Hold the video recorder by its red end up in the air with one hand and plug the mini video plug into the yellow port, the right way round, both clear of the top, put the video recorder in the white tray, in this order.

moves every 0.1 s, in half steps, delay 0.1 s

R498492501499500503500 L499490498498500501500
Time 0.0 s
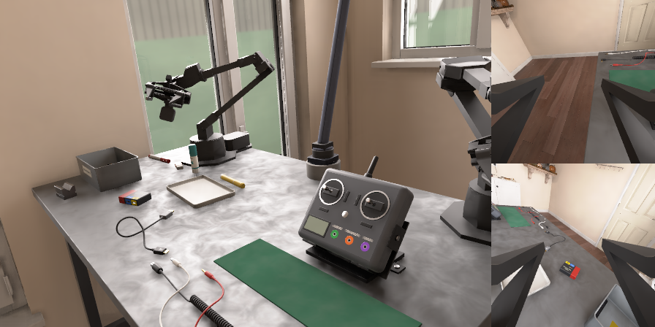C517 R425538549485512402405471511066 L591557380449527418421524557066

R499496498505494498500 L483470492499510498500
R502504495518484490500 L456440484500524496500
R502514490532472484500 L427410473500540491500
R505526487543464479500 L403394464499552487500
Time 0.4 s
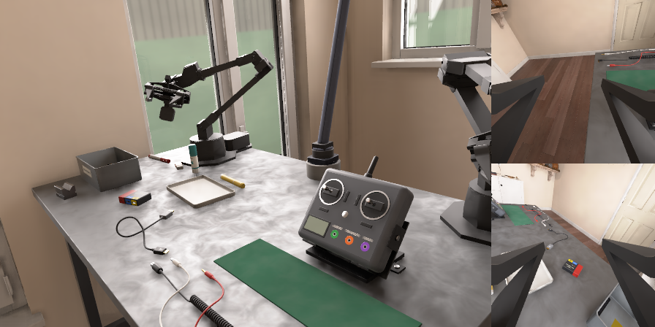C517 R425538549487515402404473508066 L590555379447529421424524560066

R504536489552462479500 L389394457500560485500
R502542495556460482500 L379400453501564482500
R497544497558460488500 L367414451503564481500
R490546498560460491500 L358428451502566480500
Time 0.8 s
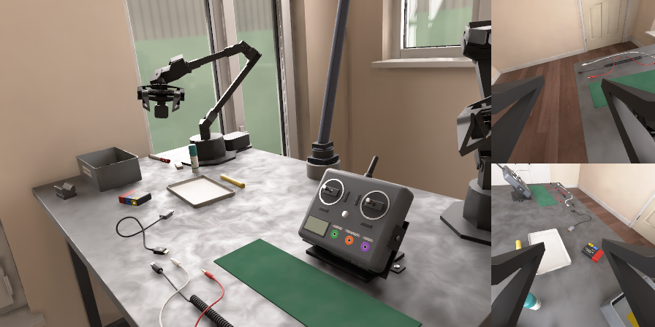C517 R426545548510540409402488483066 L574541373428535440447527580066

R481548495560462498500 L350448452504564479500
R473548492561462504500 L345466454503564477500
R463546490561462510500 L342486462503562477500
R455544487560462517500 L339502472503560477500
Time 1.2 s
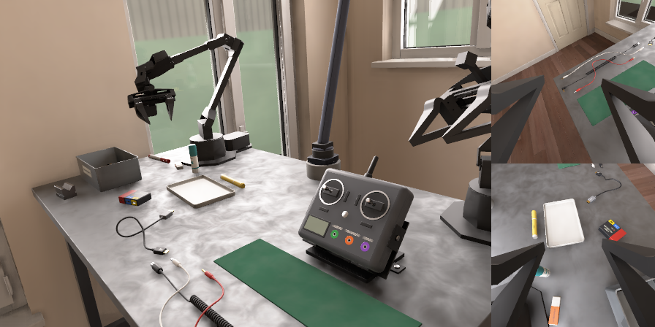C517 R424554547532569435409504459066 L548534365417548473486529595066

R449542479558462523500 L342516482501558478500
R447542469554462529500 L347528490501556478500
R446542456552462534500 L353542499500554476500
R445542443548460540500 L356556506500552476500
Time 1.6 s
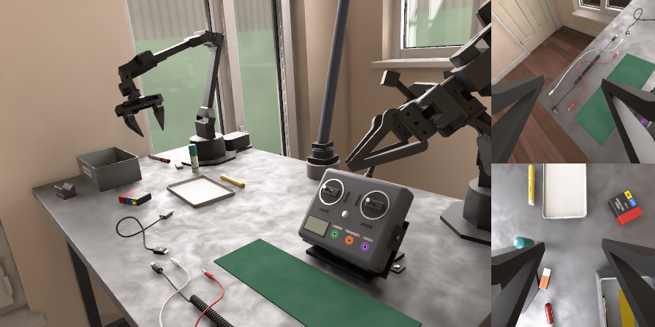C517 R419562545536586464417511445066 L527538362419559497516526595066

R445540428543460544500 L362570514499550477500
R444536413539460549500 L369578525497548479500
R449532393532460554500 L379584533497544479500
R457528377527458556500 L388586544497542479500
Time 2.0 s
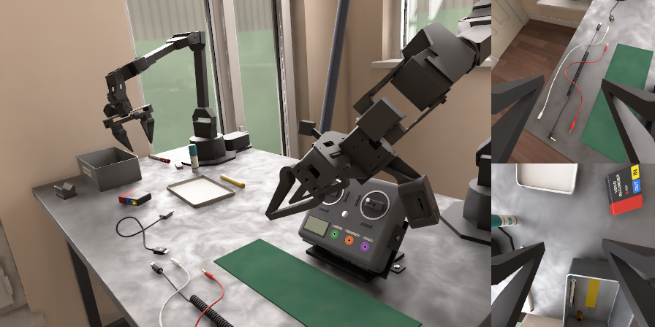C517 R410571534518598498430511430066 L504553364433571522548519586066

R468532368519458557500 L398588551496540480500
R483538366512458553500 L407588556496538480500
R491552395508466542500 L421580554495534483500
R495566434504478529500 L439568551494528485500
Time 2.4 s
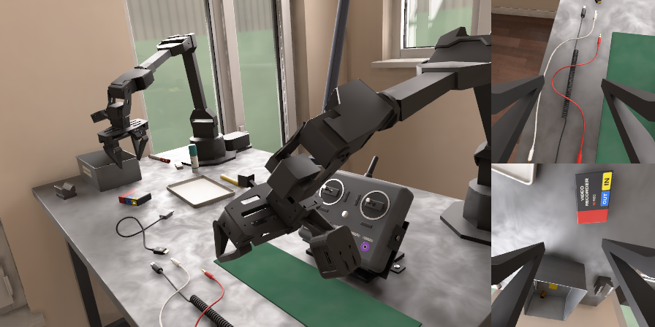C517 R406578516488599512445503417066 L489571372449579534568512573066

R495558469503488516500 L457542536494520492500
R493536488 L474514520
R497516497
hold
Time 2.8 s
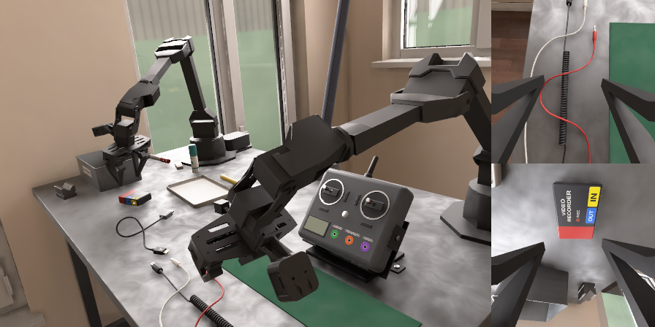C517 R406587510479597513451501413066 L483581378459583539576507565066

hold
R497510497494506501500
R492532497488514499500
R489550500488516499500
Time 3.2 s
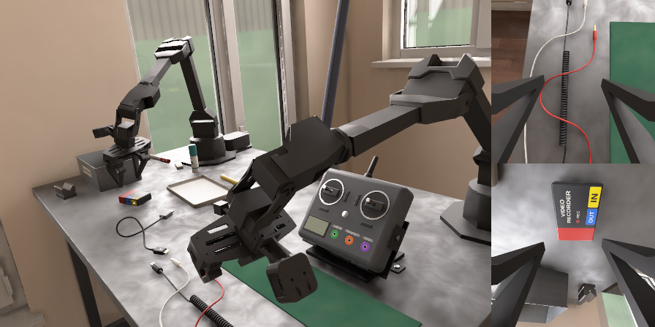C517 R405588510479597513451501413066 L483581378459583538576507565066

R485556505491514500500
R485548506
R489536505
R490520502
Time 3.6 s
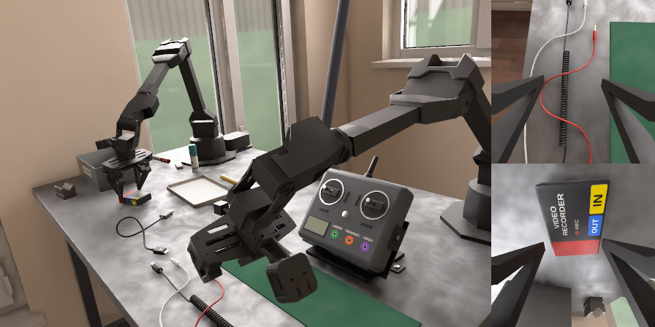C517 R404597511481598510445498417066 L483581378459583538576507565066

hold
hold
hold
R494496501498502501460
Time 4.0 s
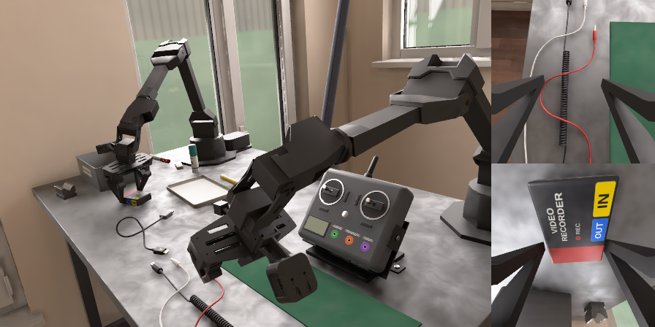C517 R404600511481598510445498417066 L483581378459583538576507565066

R494496501498502501460
R494494501498502501460
R496494500498502501460
R496494500498502501490
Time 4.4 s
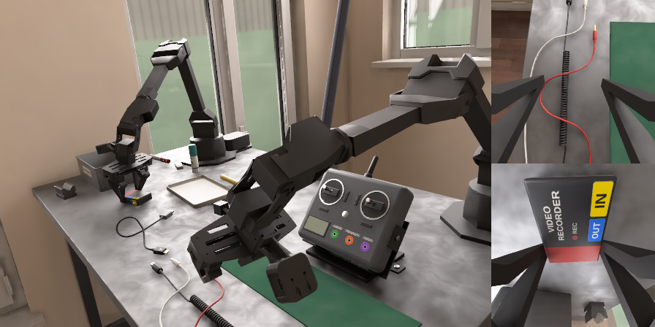C517 R404600511481598510445498417055 L483581378459583538576507565066

R498468490496496502490
R500426474492490501490
R507408451491472500500
R518410422490454498500
R535432404492440497500
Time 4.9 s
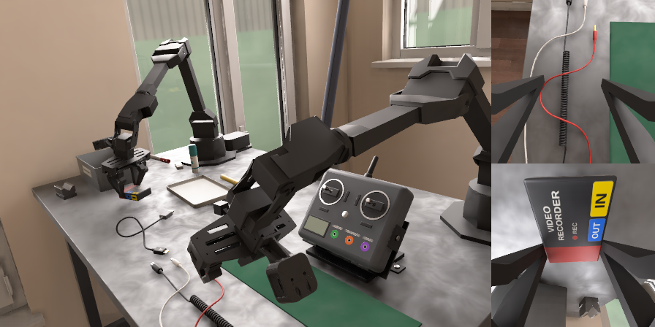C517 R404595509481598509452499413055 L483581378459583538576507565066

R547454397494434496500
R553472396496432495500
R554478400496430495500
R555478402495430498500
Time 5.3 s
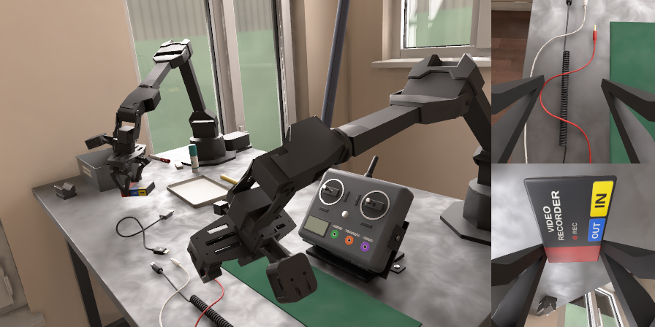C517 R410590497483598503481499402055 L483581378459583538576507564066

R562476403495430498500
R567476403495432498500
R569476404495430498500
R571478408493430499500
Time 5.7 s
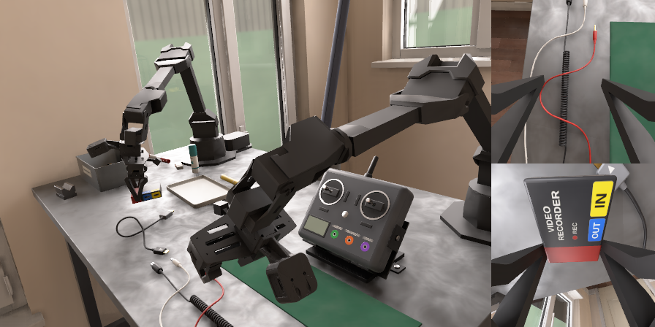C517 R420589481486599496525500403055 L483581378459583538576508564066

R574478415491430500500
R578480420491432500500
R582480423491430500500
R585482424491430500500
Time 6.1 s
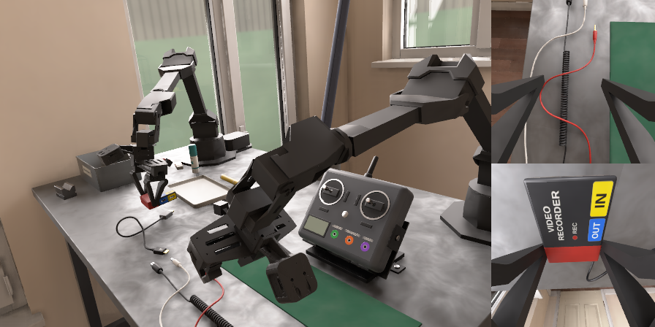C517 R431589470489599490560498420055 L483581378459583538576508564066

R585482426489430500500
R588480431490432502500
R591478434488432503500
R595474437488430503500
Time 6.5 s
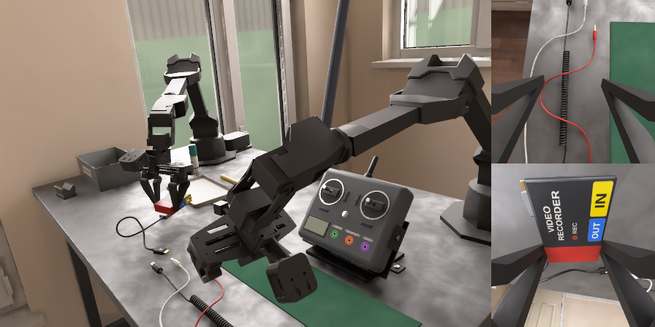C517 R444590460494599485586497449055 L483581378459583538576508564066

R595472439486430502500
R595470443486430502500
R595472448486432502500
R597478453486432504500
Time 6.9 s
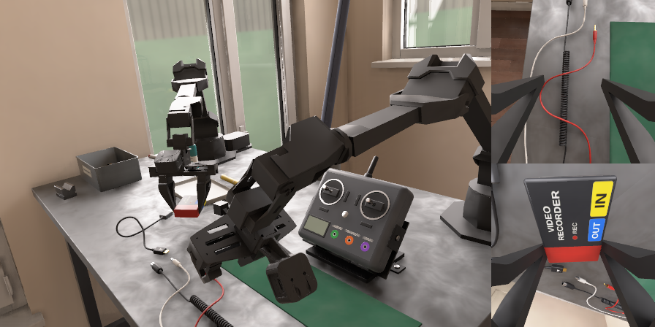C517 R458590452500598480599498486055 L483581378459583538576508564066

R601488456485432505500
R587510464486442504500
R564538476490460502500
R536548487
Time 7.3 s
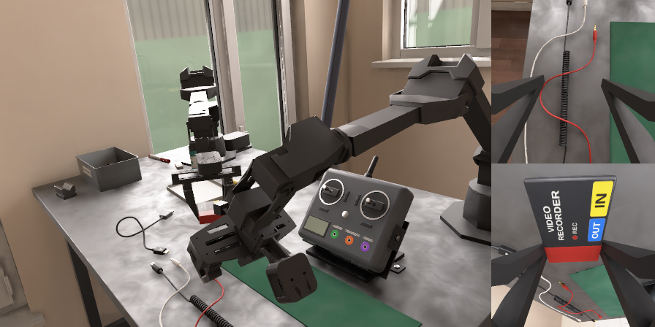C517 R471592447504597478598500518055 L483581378459583538576508564066

R513542490495492498500
R502526495
hold
hold
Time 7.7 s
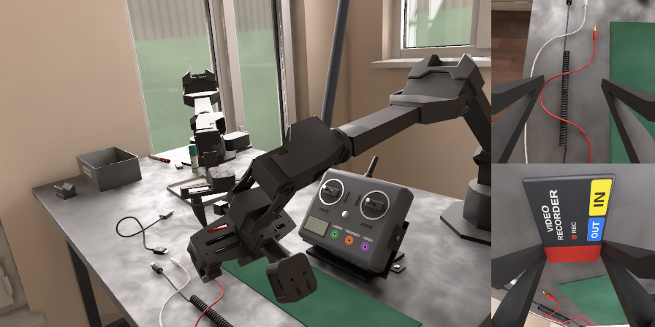C517 R475600446506597476596500527055 L483581378459583538576508564066

R501502497498498501500
hold
R501502497498498501511
hold
hold
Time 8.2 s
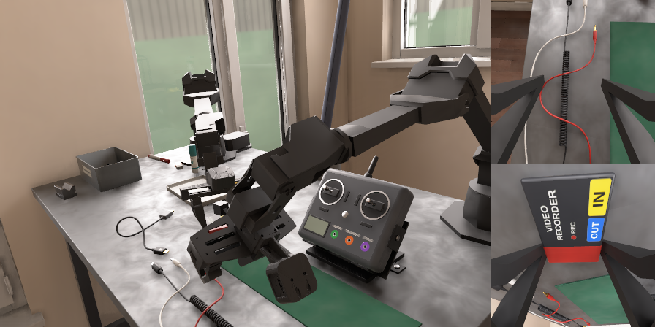C517 R475600446507597476596500527060 L483581378459583538576508564066

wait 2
R506462499496498500500 L486468517498504505500
R503404501491498500500 L473454549497510508500
R489364500488492499500 L462446589497518508500
R469340494484482494500 L456446624498526505500
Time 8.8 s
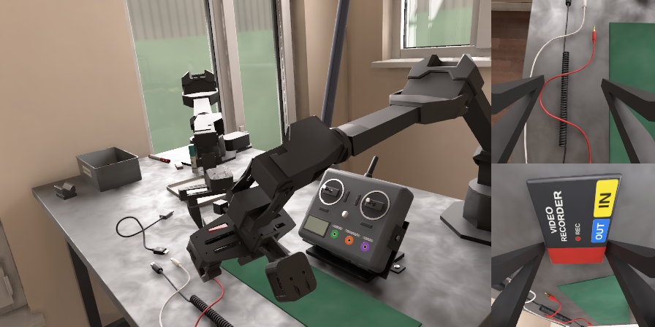C517 R474600446506597477596500527066 L482581379460583539577507564066

R443364479481470491500 L457446646498530505500
R411414467477462488470 L463448649498532505500
R391446460475458487500 L472452645498530505500
R387452460468456488500 L479450642498528505500
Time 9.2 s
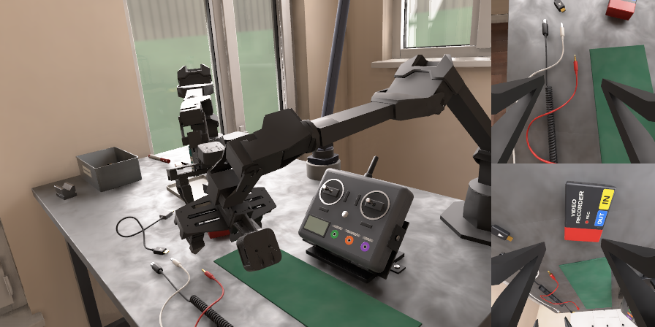C517 R469587446513596475591498542060 L477580400467583545585505552066

R390452463465456489500 L486450642498528505500
R393452464461456491500 L493448645500530504500
R403460464460460493500 L499470642500528500500
R414476463462468497500 L504504634501526497500
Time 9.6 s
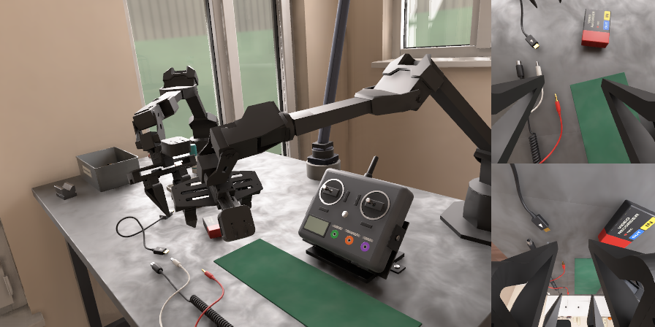C517 R453584442525592468579500562036 L475580419475583549592504540066

R444502468471478498500 L505530607501520497500
R484524474481486497500 L503550573
R511526480490492498500 L502546539
R520510485 L498524516
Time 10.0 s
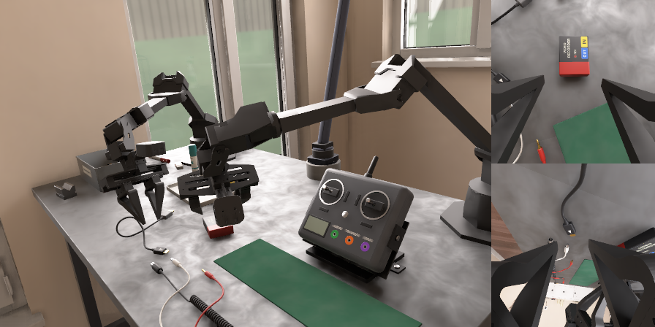C517 R440586438533585459566510575036 L476585440486584553597500526066

hold
hold
R504482489493500499500 L494488507502500504500
R495490474487504495500 L489488516501492506500
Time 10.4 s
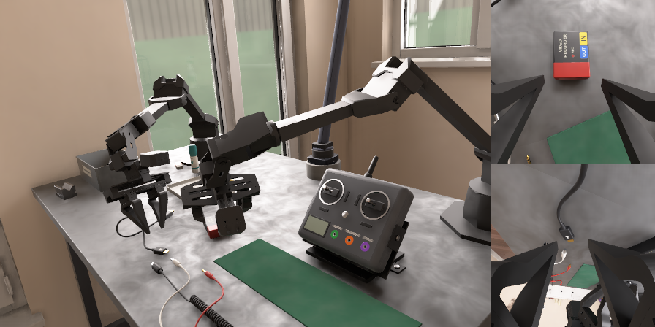C517 R442590437534585460565510576036 L476589442486584553597500526066

R489502459482506488500 L485492526502486510500
R497514453 L484510533501486508500
R508516453486506493500 L485518535502492505500
R516510462 L482508530501496506500
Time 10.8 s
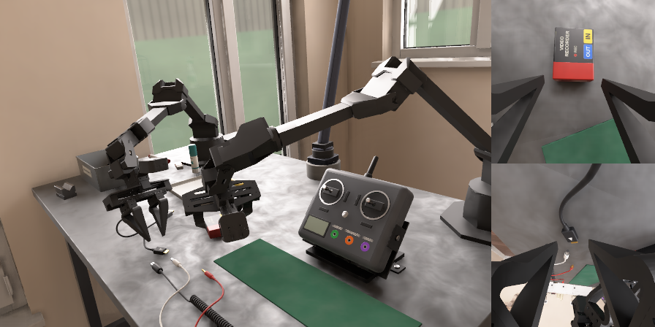C517 R442593435537582456566510574036 L476593443484584552595500530066

R521500469 L483504521
R520486476 L486498513
L488488507501500506500
L487480506
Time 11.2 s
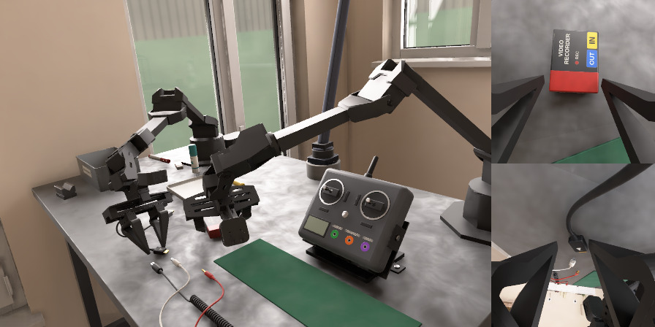C517 R442598430537580453568511572036 L474598447482583552595500533066

hold
hold
hold
R518482490496498500464 L492478506500500504460
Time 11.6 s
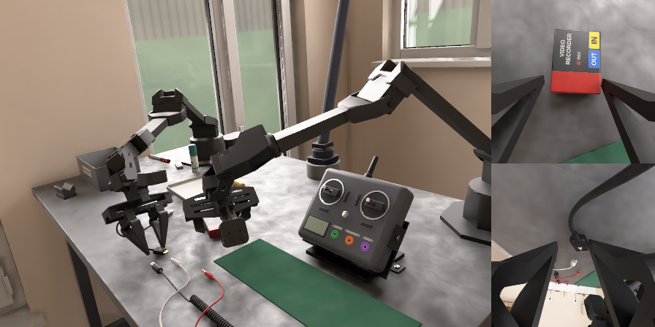C517 R442598430537580453568511572036 L474598447481583552594501533066

L492478506500500504460
L492478506500500504460
L491478504501500506490
L491478504501500506490
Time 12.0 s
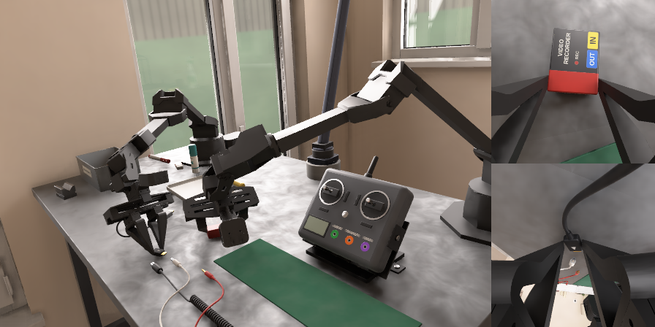C517 R443599430537580453568511572021 L474598447481583552594501533055

L491478504501500506490
R507476490 L491450504
R501472488492500501500 L487398501500500509500
R499468487 L487346499496492511500
L482304495491482515500
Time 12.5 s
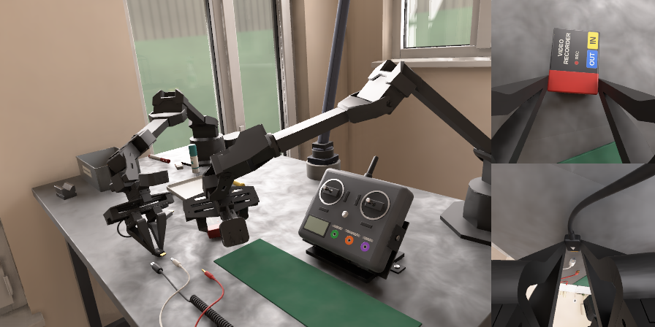C517 R443599430537580453568511572017 L474598447482583552594500533055

R500438489492502501500 L492294492486468513500
R503384488490502502500 L512316493482454508500
R515354500496512502500 L535348491480446500500
R536356522508524499500 L555380485481440495500
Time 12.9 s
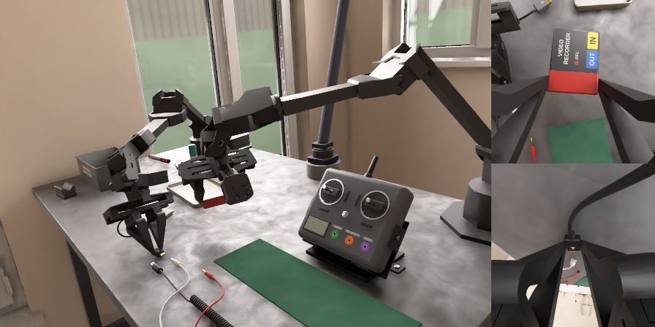C517 R443598430537581453569510572017 L474576445475587543588501548055

R557380551521536497500 L570412480482440493500
R572422580531542497500 L577440475483442490500
R573450601534546498500 L580464478484448488500
R563456614531550502500 L577484482486456489500
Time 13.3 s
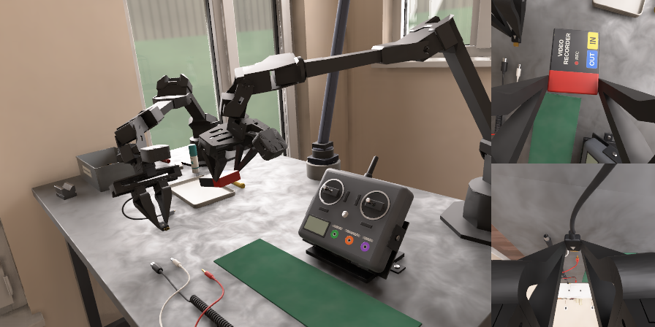C517 R446586435532585457579501561017 L482566442472592527570500572055

R557454621527554506500 L563490490488470492500
R556452624521558508500
R563448614511558510500 L517474499
R573442597500558511500
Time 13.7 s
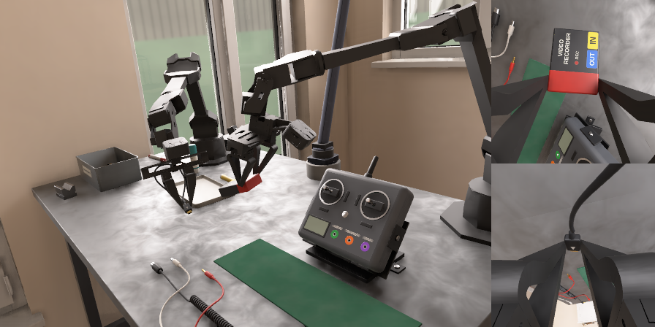C517 R457586456519594471595490529017 L494568439477597513550500586055

R584436568488556507500 L500464504500498509500
R593430533477556503500
R601428502467554499500 L498464505
R611430475460552493500
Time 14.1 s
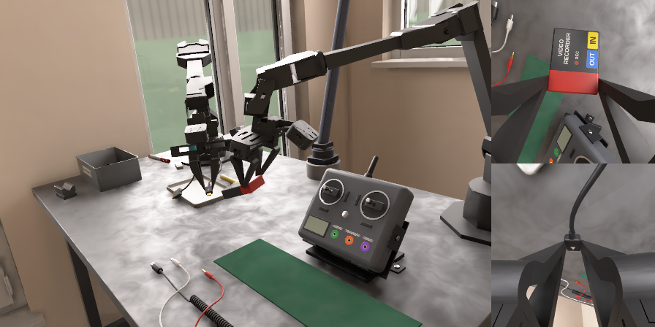C517 R470582469504595469600494494017 L495569438478597512549500587055

R616426467455548487500
R614416472454544479500
R600410480454540474500
R573412488458534473500
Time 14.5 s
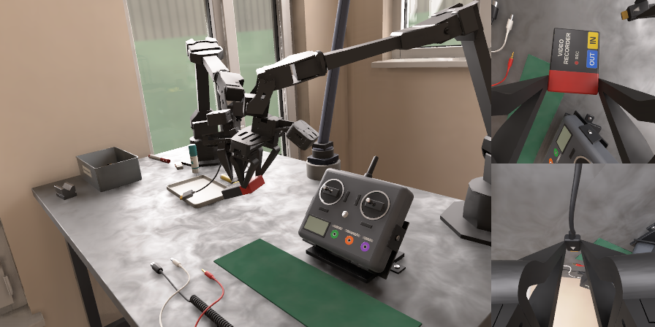C517 R487577467496588453593486466016 L495569438478597512549500587055

R539424485468526477500
R505448472479516487500
R487464464489508494500
R486468467
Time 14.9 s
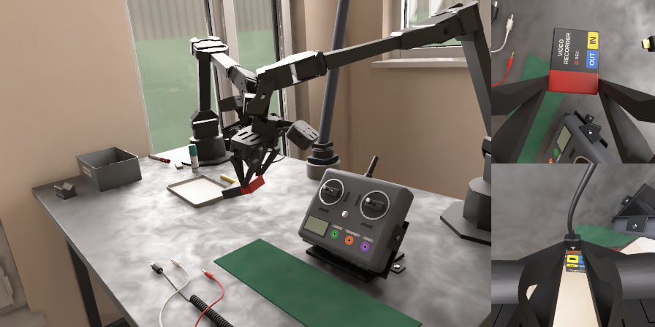C517 R496571465497581442584470455016 L495569438478597512549500587055

R487476475
hold
hold
hold
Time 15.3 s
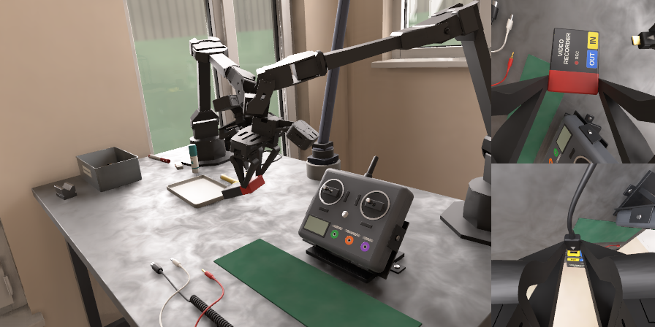C517 R493570462496580440583469453016 L495569438478597512549500587055

hold
hold
R507486482495510498500
R508496474496518495500
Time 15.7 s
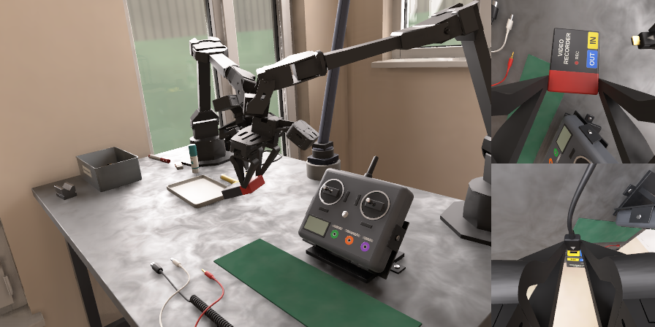C517 R493570462497580440583469453016 L495569438478597512549500587055

R504498465496522495500
R498494461496516495500
R493484464
R489480470495504498500
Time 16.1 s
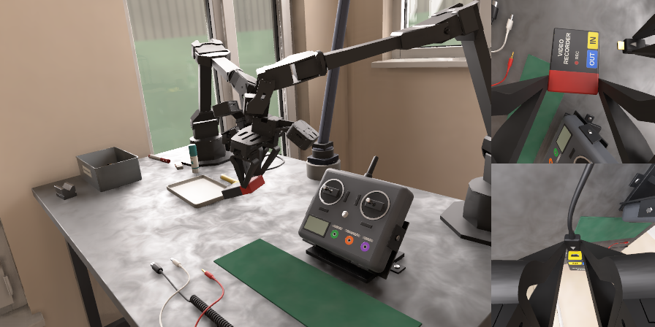C517 R493573459492581442577468445016 L495569438478597512549500587055

R488476477
hold
hold
hold
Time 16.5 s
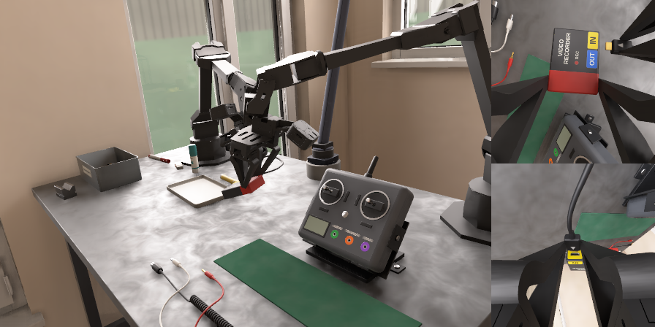C517 R492574456491581442576468443016 L495569438478597512549500587055

hold
hold
R498476490 L500464511503502507500
R497476488494502501500 L501464517506504508500
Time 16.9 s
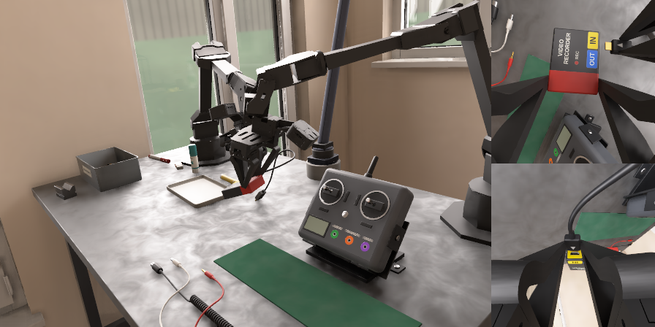C517 R492573456491581442576468443016 L495569438478597512549500587055

R495474489 L501464517508504508500
L500466515
R497474488493502499500 L500464511503504507500
R496474486492504497500 L500464511
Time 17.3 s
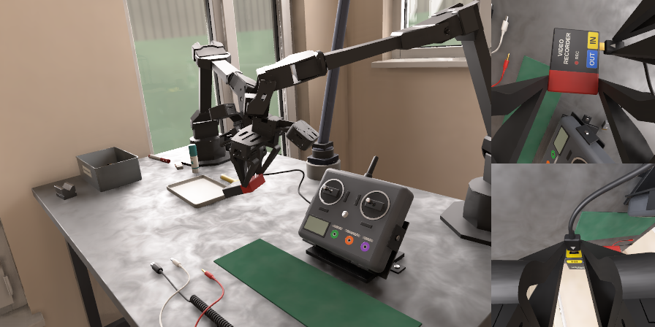C517 R491573456490581442576469443016 L495569440478596515550498586055

R486472482 L503466521503506507500
R473470477491506500500 L504466535505510507500
R458468473489508500500 L507468551507512506500
R444466468489510500500 L509468566509516505500
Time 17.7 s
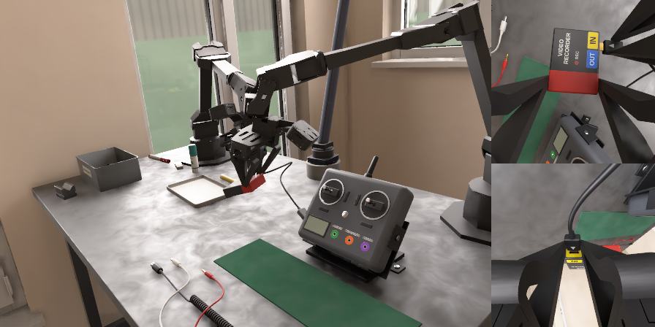C517 R491573456490581442575468443016 L496569440478596516551497586055

R439466466 L512468573508518503500
R435466467488512503500 L512468578
R435466465
hold
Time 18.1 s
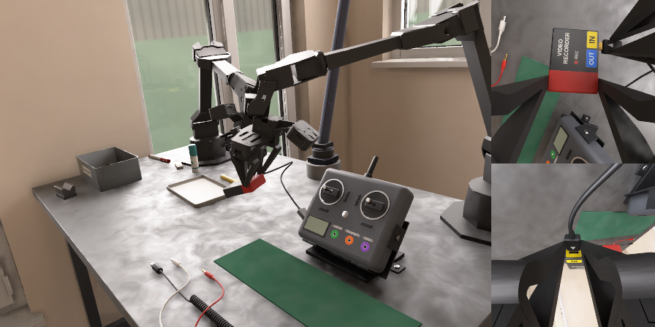C517 R491574456490581442575468442016 L496569440479596516551497586055

hold
hold
hold
R422462462 L514468592511522504500
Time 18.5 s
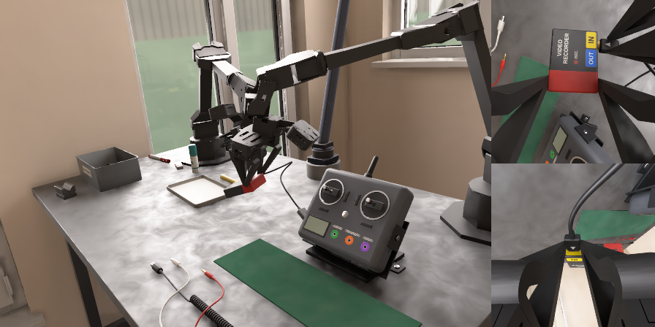C517 R491574455489580442575468442016 L496569440479596517551496586055

R405458457 L519470609514526503500
R392456453488510503500 L524468625516530502500
R378454451484512503500 L527468637516532502500
R375454450482512504500 L528468638515532500500
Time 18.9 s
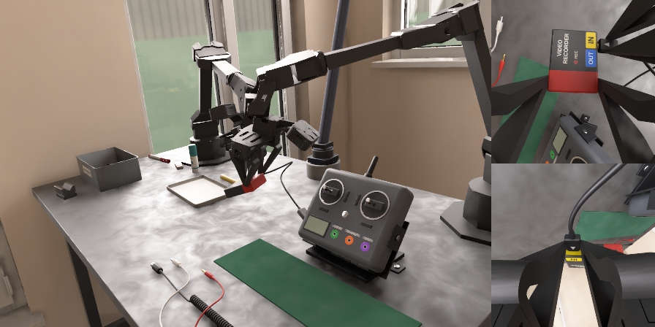C517 R491574456490581442576469443016 L496569441480596517552496585055

R376452452482512504500
R383450457483512505500
hold
R384446459486518502500
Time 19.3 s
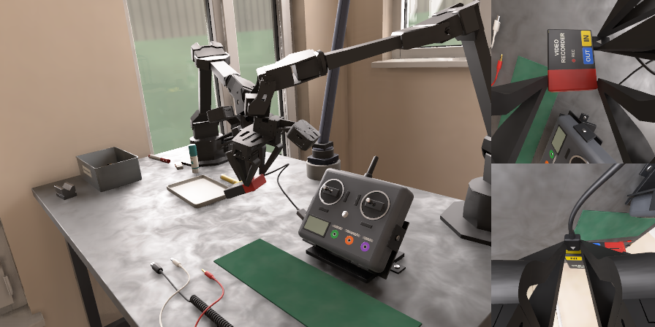C517 R490575454491580441578469446016 L497569441481596518553495585056

R384444459486520502500
hold
hold
R412444464487520499500 L518466616512526503500
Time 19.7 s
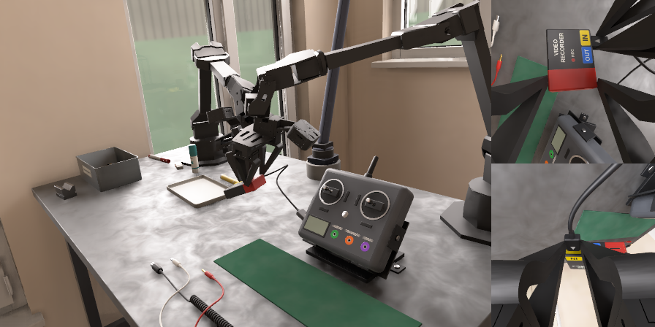C517 R490575454491580441579469447016 L497569441481596519553494585056

R436446469486520497500 L512466597513522505500
R462448477487516495500 L506464574510516507500
R486450482488510497500 L500464546506510508500
R510454489489504496500 L495464519502504510500
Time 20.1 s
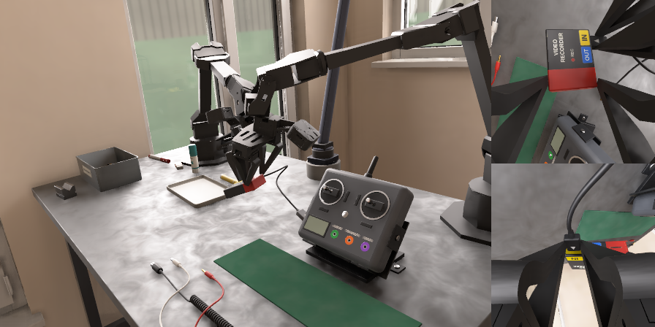C517 R489575455490581441577469444017 L497569442481596520553494584056

R530456493491500495500 L490464498500498511500
R534458494490498493500 L490464491500496511500
R529460492 L490464493
R518460490489498496500 L492464506502500510500
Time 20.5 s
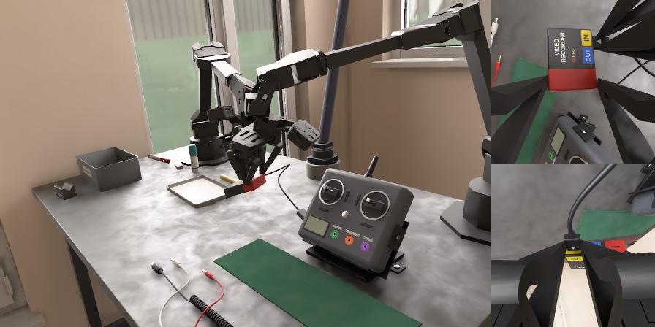C517 R490574455489581442575469442016 L497568442480596520554494584056

R505460487489500496500 L495464518502502510500
R503460486 L496464521
hold
hold
R504462489 L495468513501502508500
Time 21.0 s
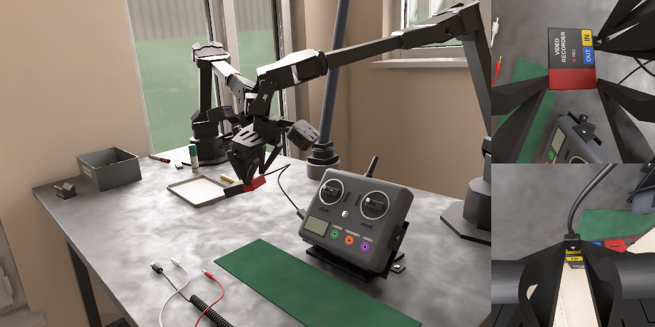C517 R490574455489581442575468442016 L497568441480596520553494584055

R505464491492500497520 L492472506501500508500
L493472503
R506464493
L492472501
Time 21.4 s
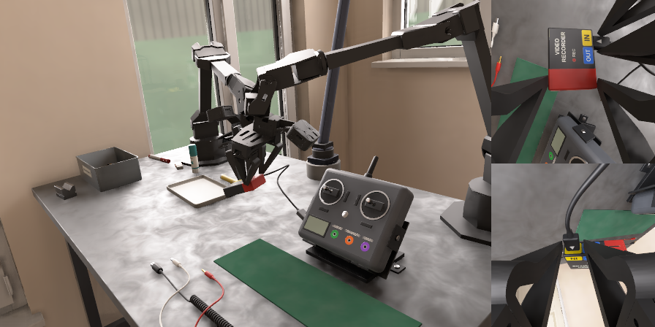C517 R490574455489581442575468442029 L497568442480596520553494584055

R507460497
R512436519
R511406539489502496500
R481370526482510495500
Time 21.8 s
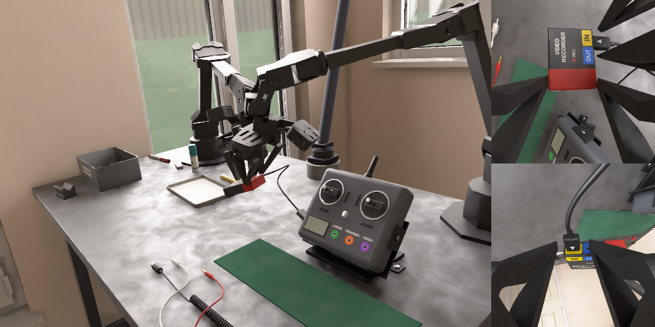C517 R490574455489581442575468442036 L496568442480596520553494584055

R442350497476518491500
R395356470473526492500
R363364455472532490500 L487472506
R347370454470532491500 L466468526502502510500
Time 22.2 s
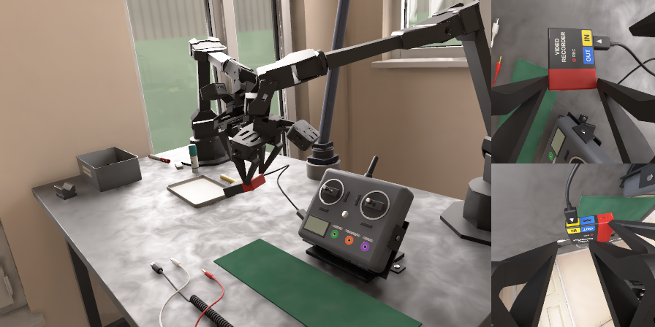C517 R488563459488579439572465440036 L496568442480596520553494584055

R347372460471532493500 L436466554506504515500
R350374467469530494500 L414466588508506518500
R354372475470528496500 L401464613511508519500
R357372482470528496500 L399462629511508521500
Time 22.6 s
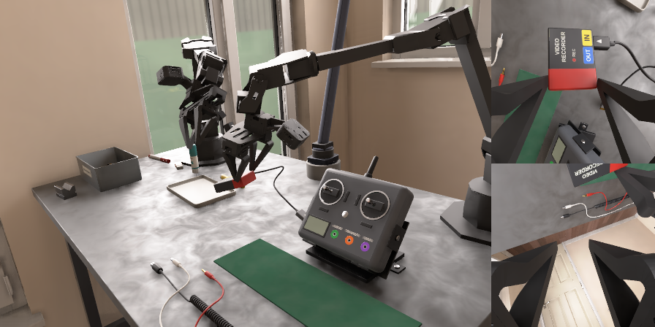C517 R462549452478572435558456432036 L490567446477595522554494584055

R362374488471526498500 L402462636514510522500
R378384495471524499500 L413464641515510524500
R400396500476518500500 L423464643517510523500
R434412503478512501500 L434464649519510522500
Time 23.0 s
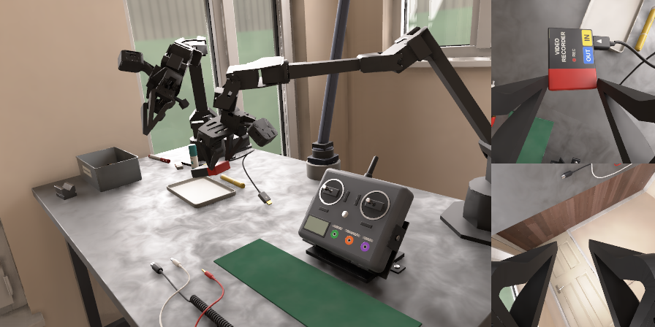C517 R440538449469566432547449428036 L475566466470591528559494581055

L445466653518510521500
R488436503 L458482649520510520500
L471504637519510518500
L483528601514508518500
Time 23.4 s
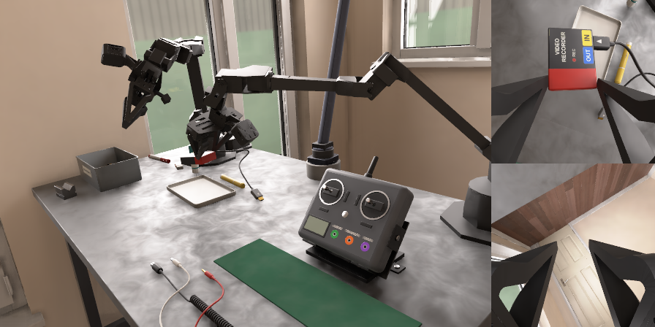C517 R432535449465564431543446428036 L466566488465586537563493577055

L492546562511504515500
L498552525
L500544504504500509500
L496506500
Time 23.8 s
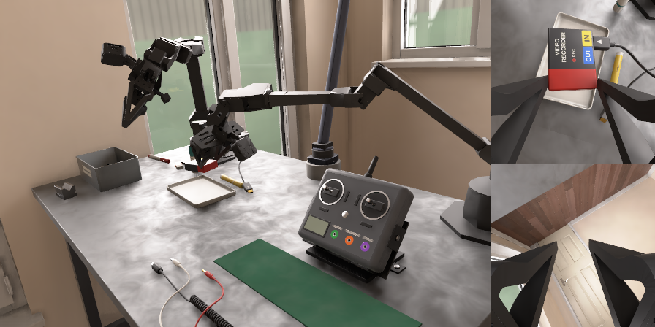C517 R432534449465563431543446428036 L465576501463582543566491574055

L494474501
hold
hold
hold
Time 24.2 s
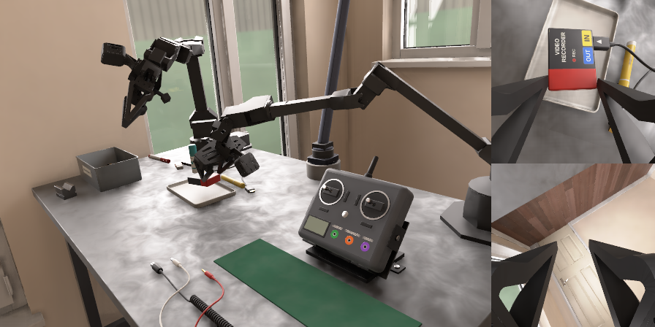C517 R432534449465563431543446428036 L466586501463583543566491574055

hold
L481482506505496511500
L469518509505494511500
L466542513504492509500
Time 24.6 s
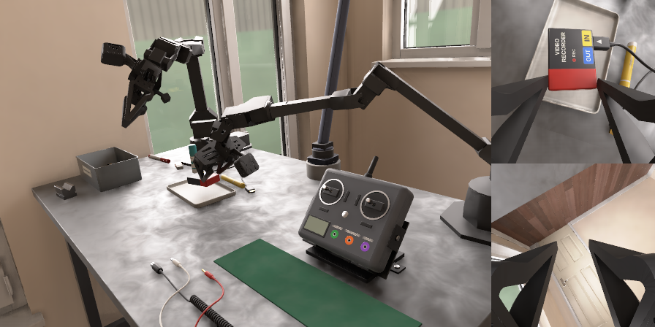C517 R432534449465563431543446428036 L465586501461582543566492575055

L471552515
L480532513
L489516514502500505500
L498516510
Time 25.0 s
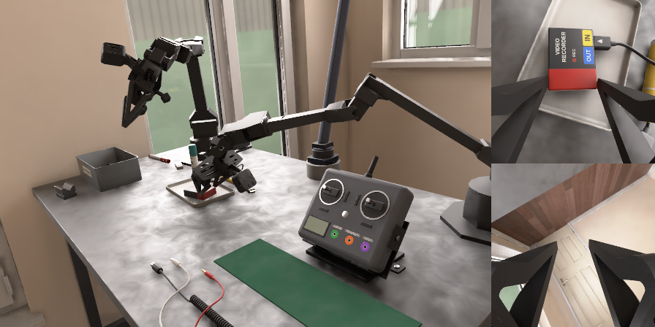C517 R432534449465563431543446428036 L462596501460581542564492577055

hold
hold
hold
L499490503500500504511
L495468502503498507500
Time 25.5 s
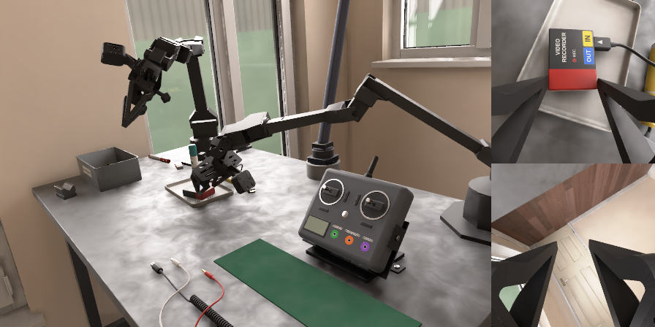C517 R432534449465563431543446428036 L461596502458580543563492577055

L490450502
L490436502
L493402494505498511500
L498362486
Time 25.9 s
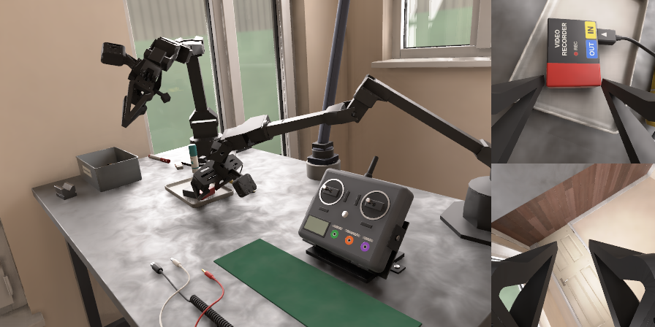C517 R432534449465563431543446428036 L461598502458581542563492577066

L506332473
L514324461
L521340458
L523364462502498510500
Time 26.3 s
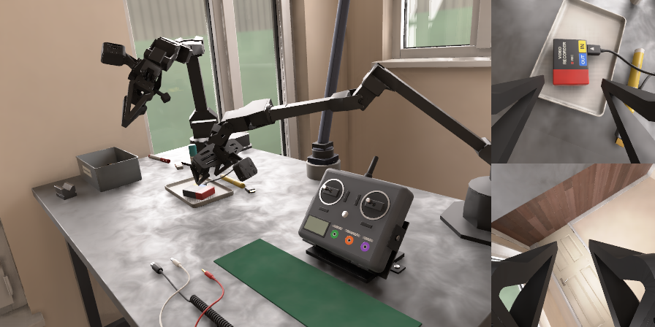C517 R432534449465563431543446428036 L463585499458580543563492577066

L517394475
hold
hold
hold
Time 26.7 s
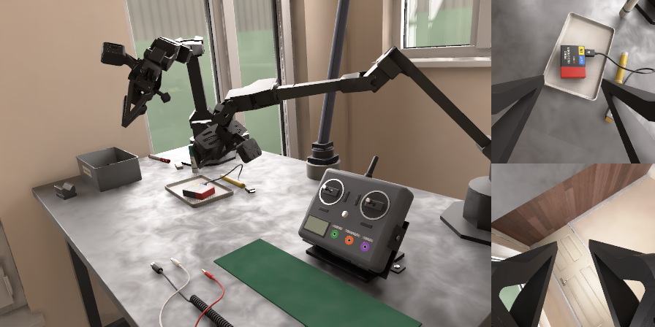C517 R432534449465563431543446428036 L466574495457580542563493578066

hold
L498446496
hold
hold
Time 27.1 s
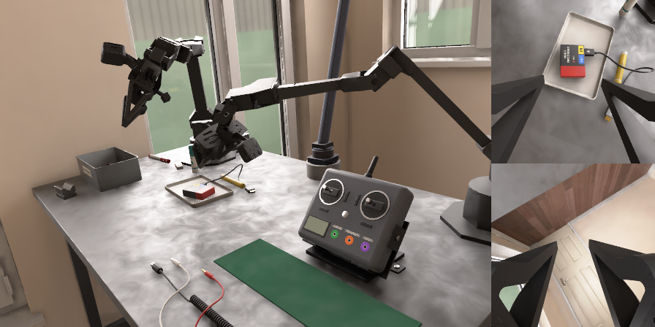C517 R432534449465563431543445428036 L467574495457580542563493578066

R500448504489500500500
hold
hold
hold
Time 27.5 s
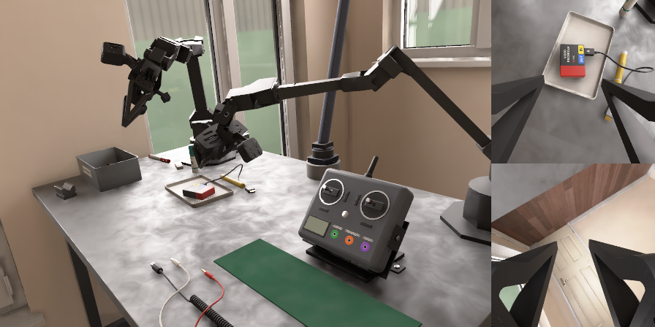C517 R432534449465563431543445428036 L467574495457580542563493578066

done
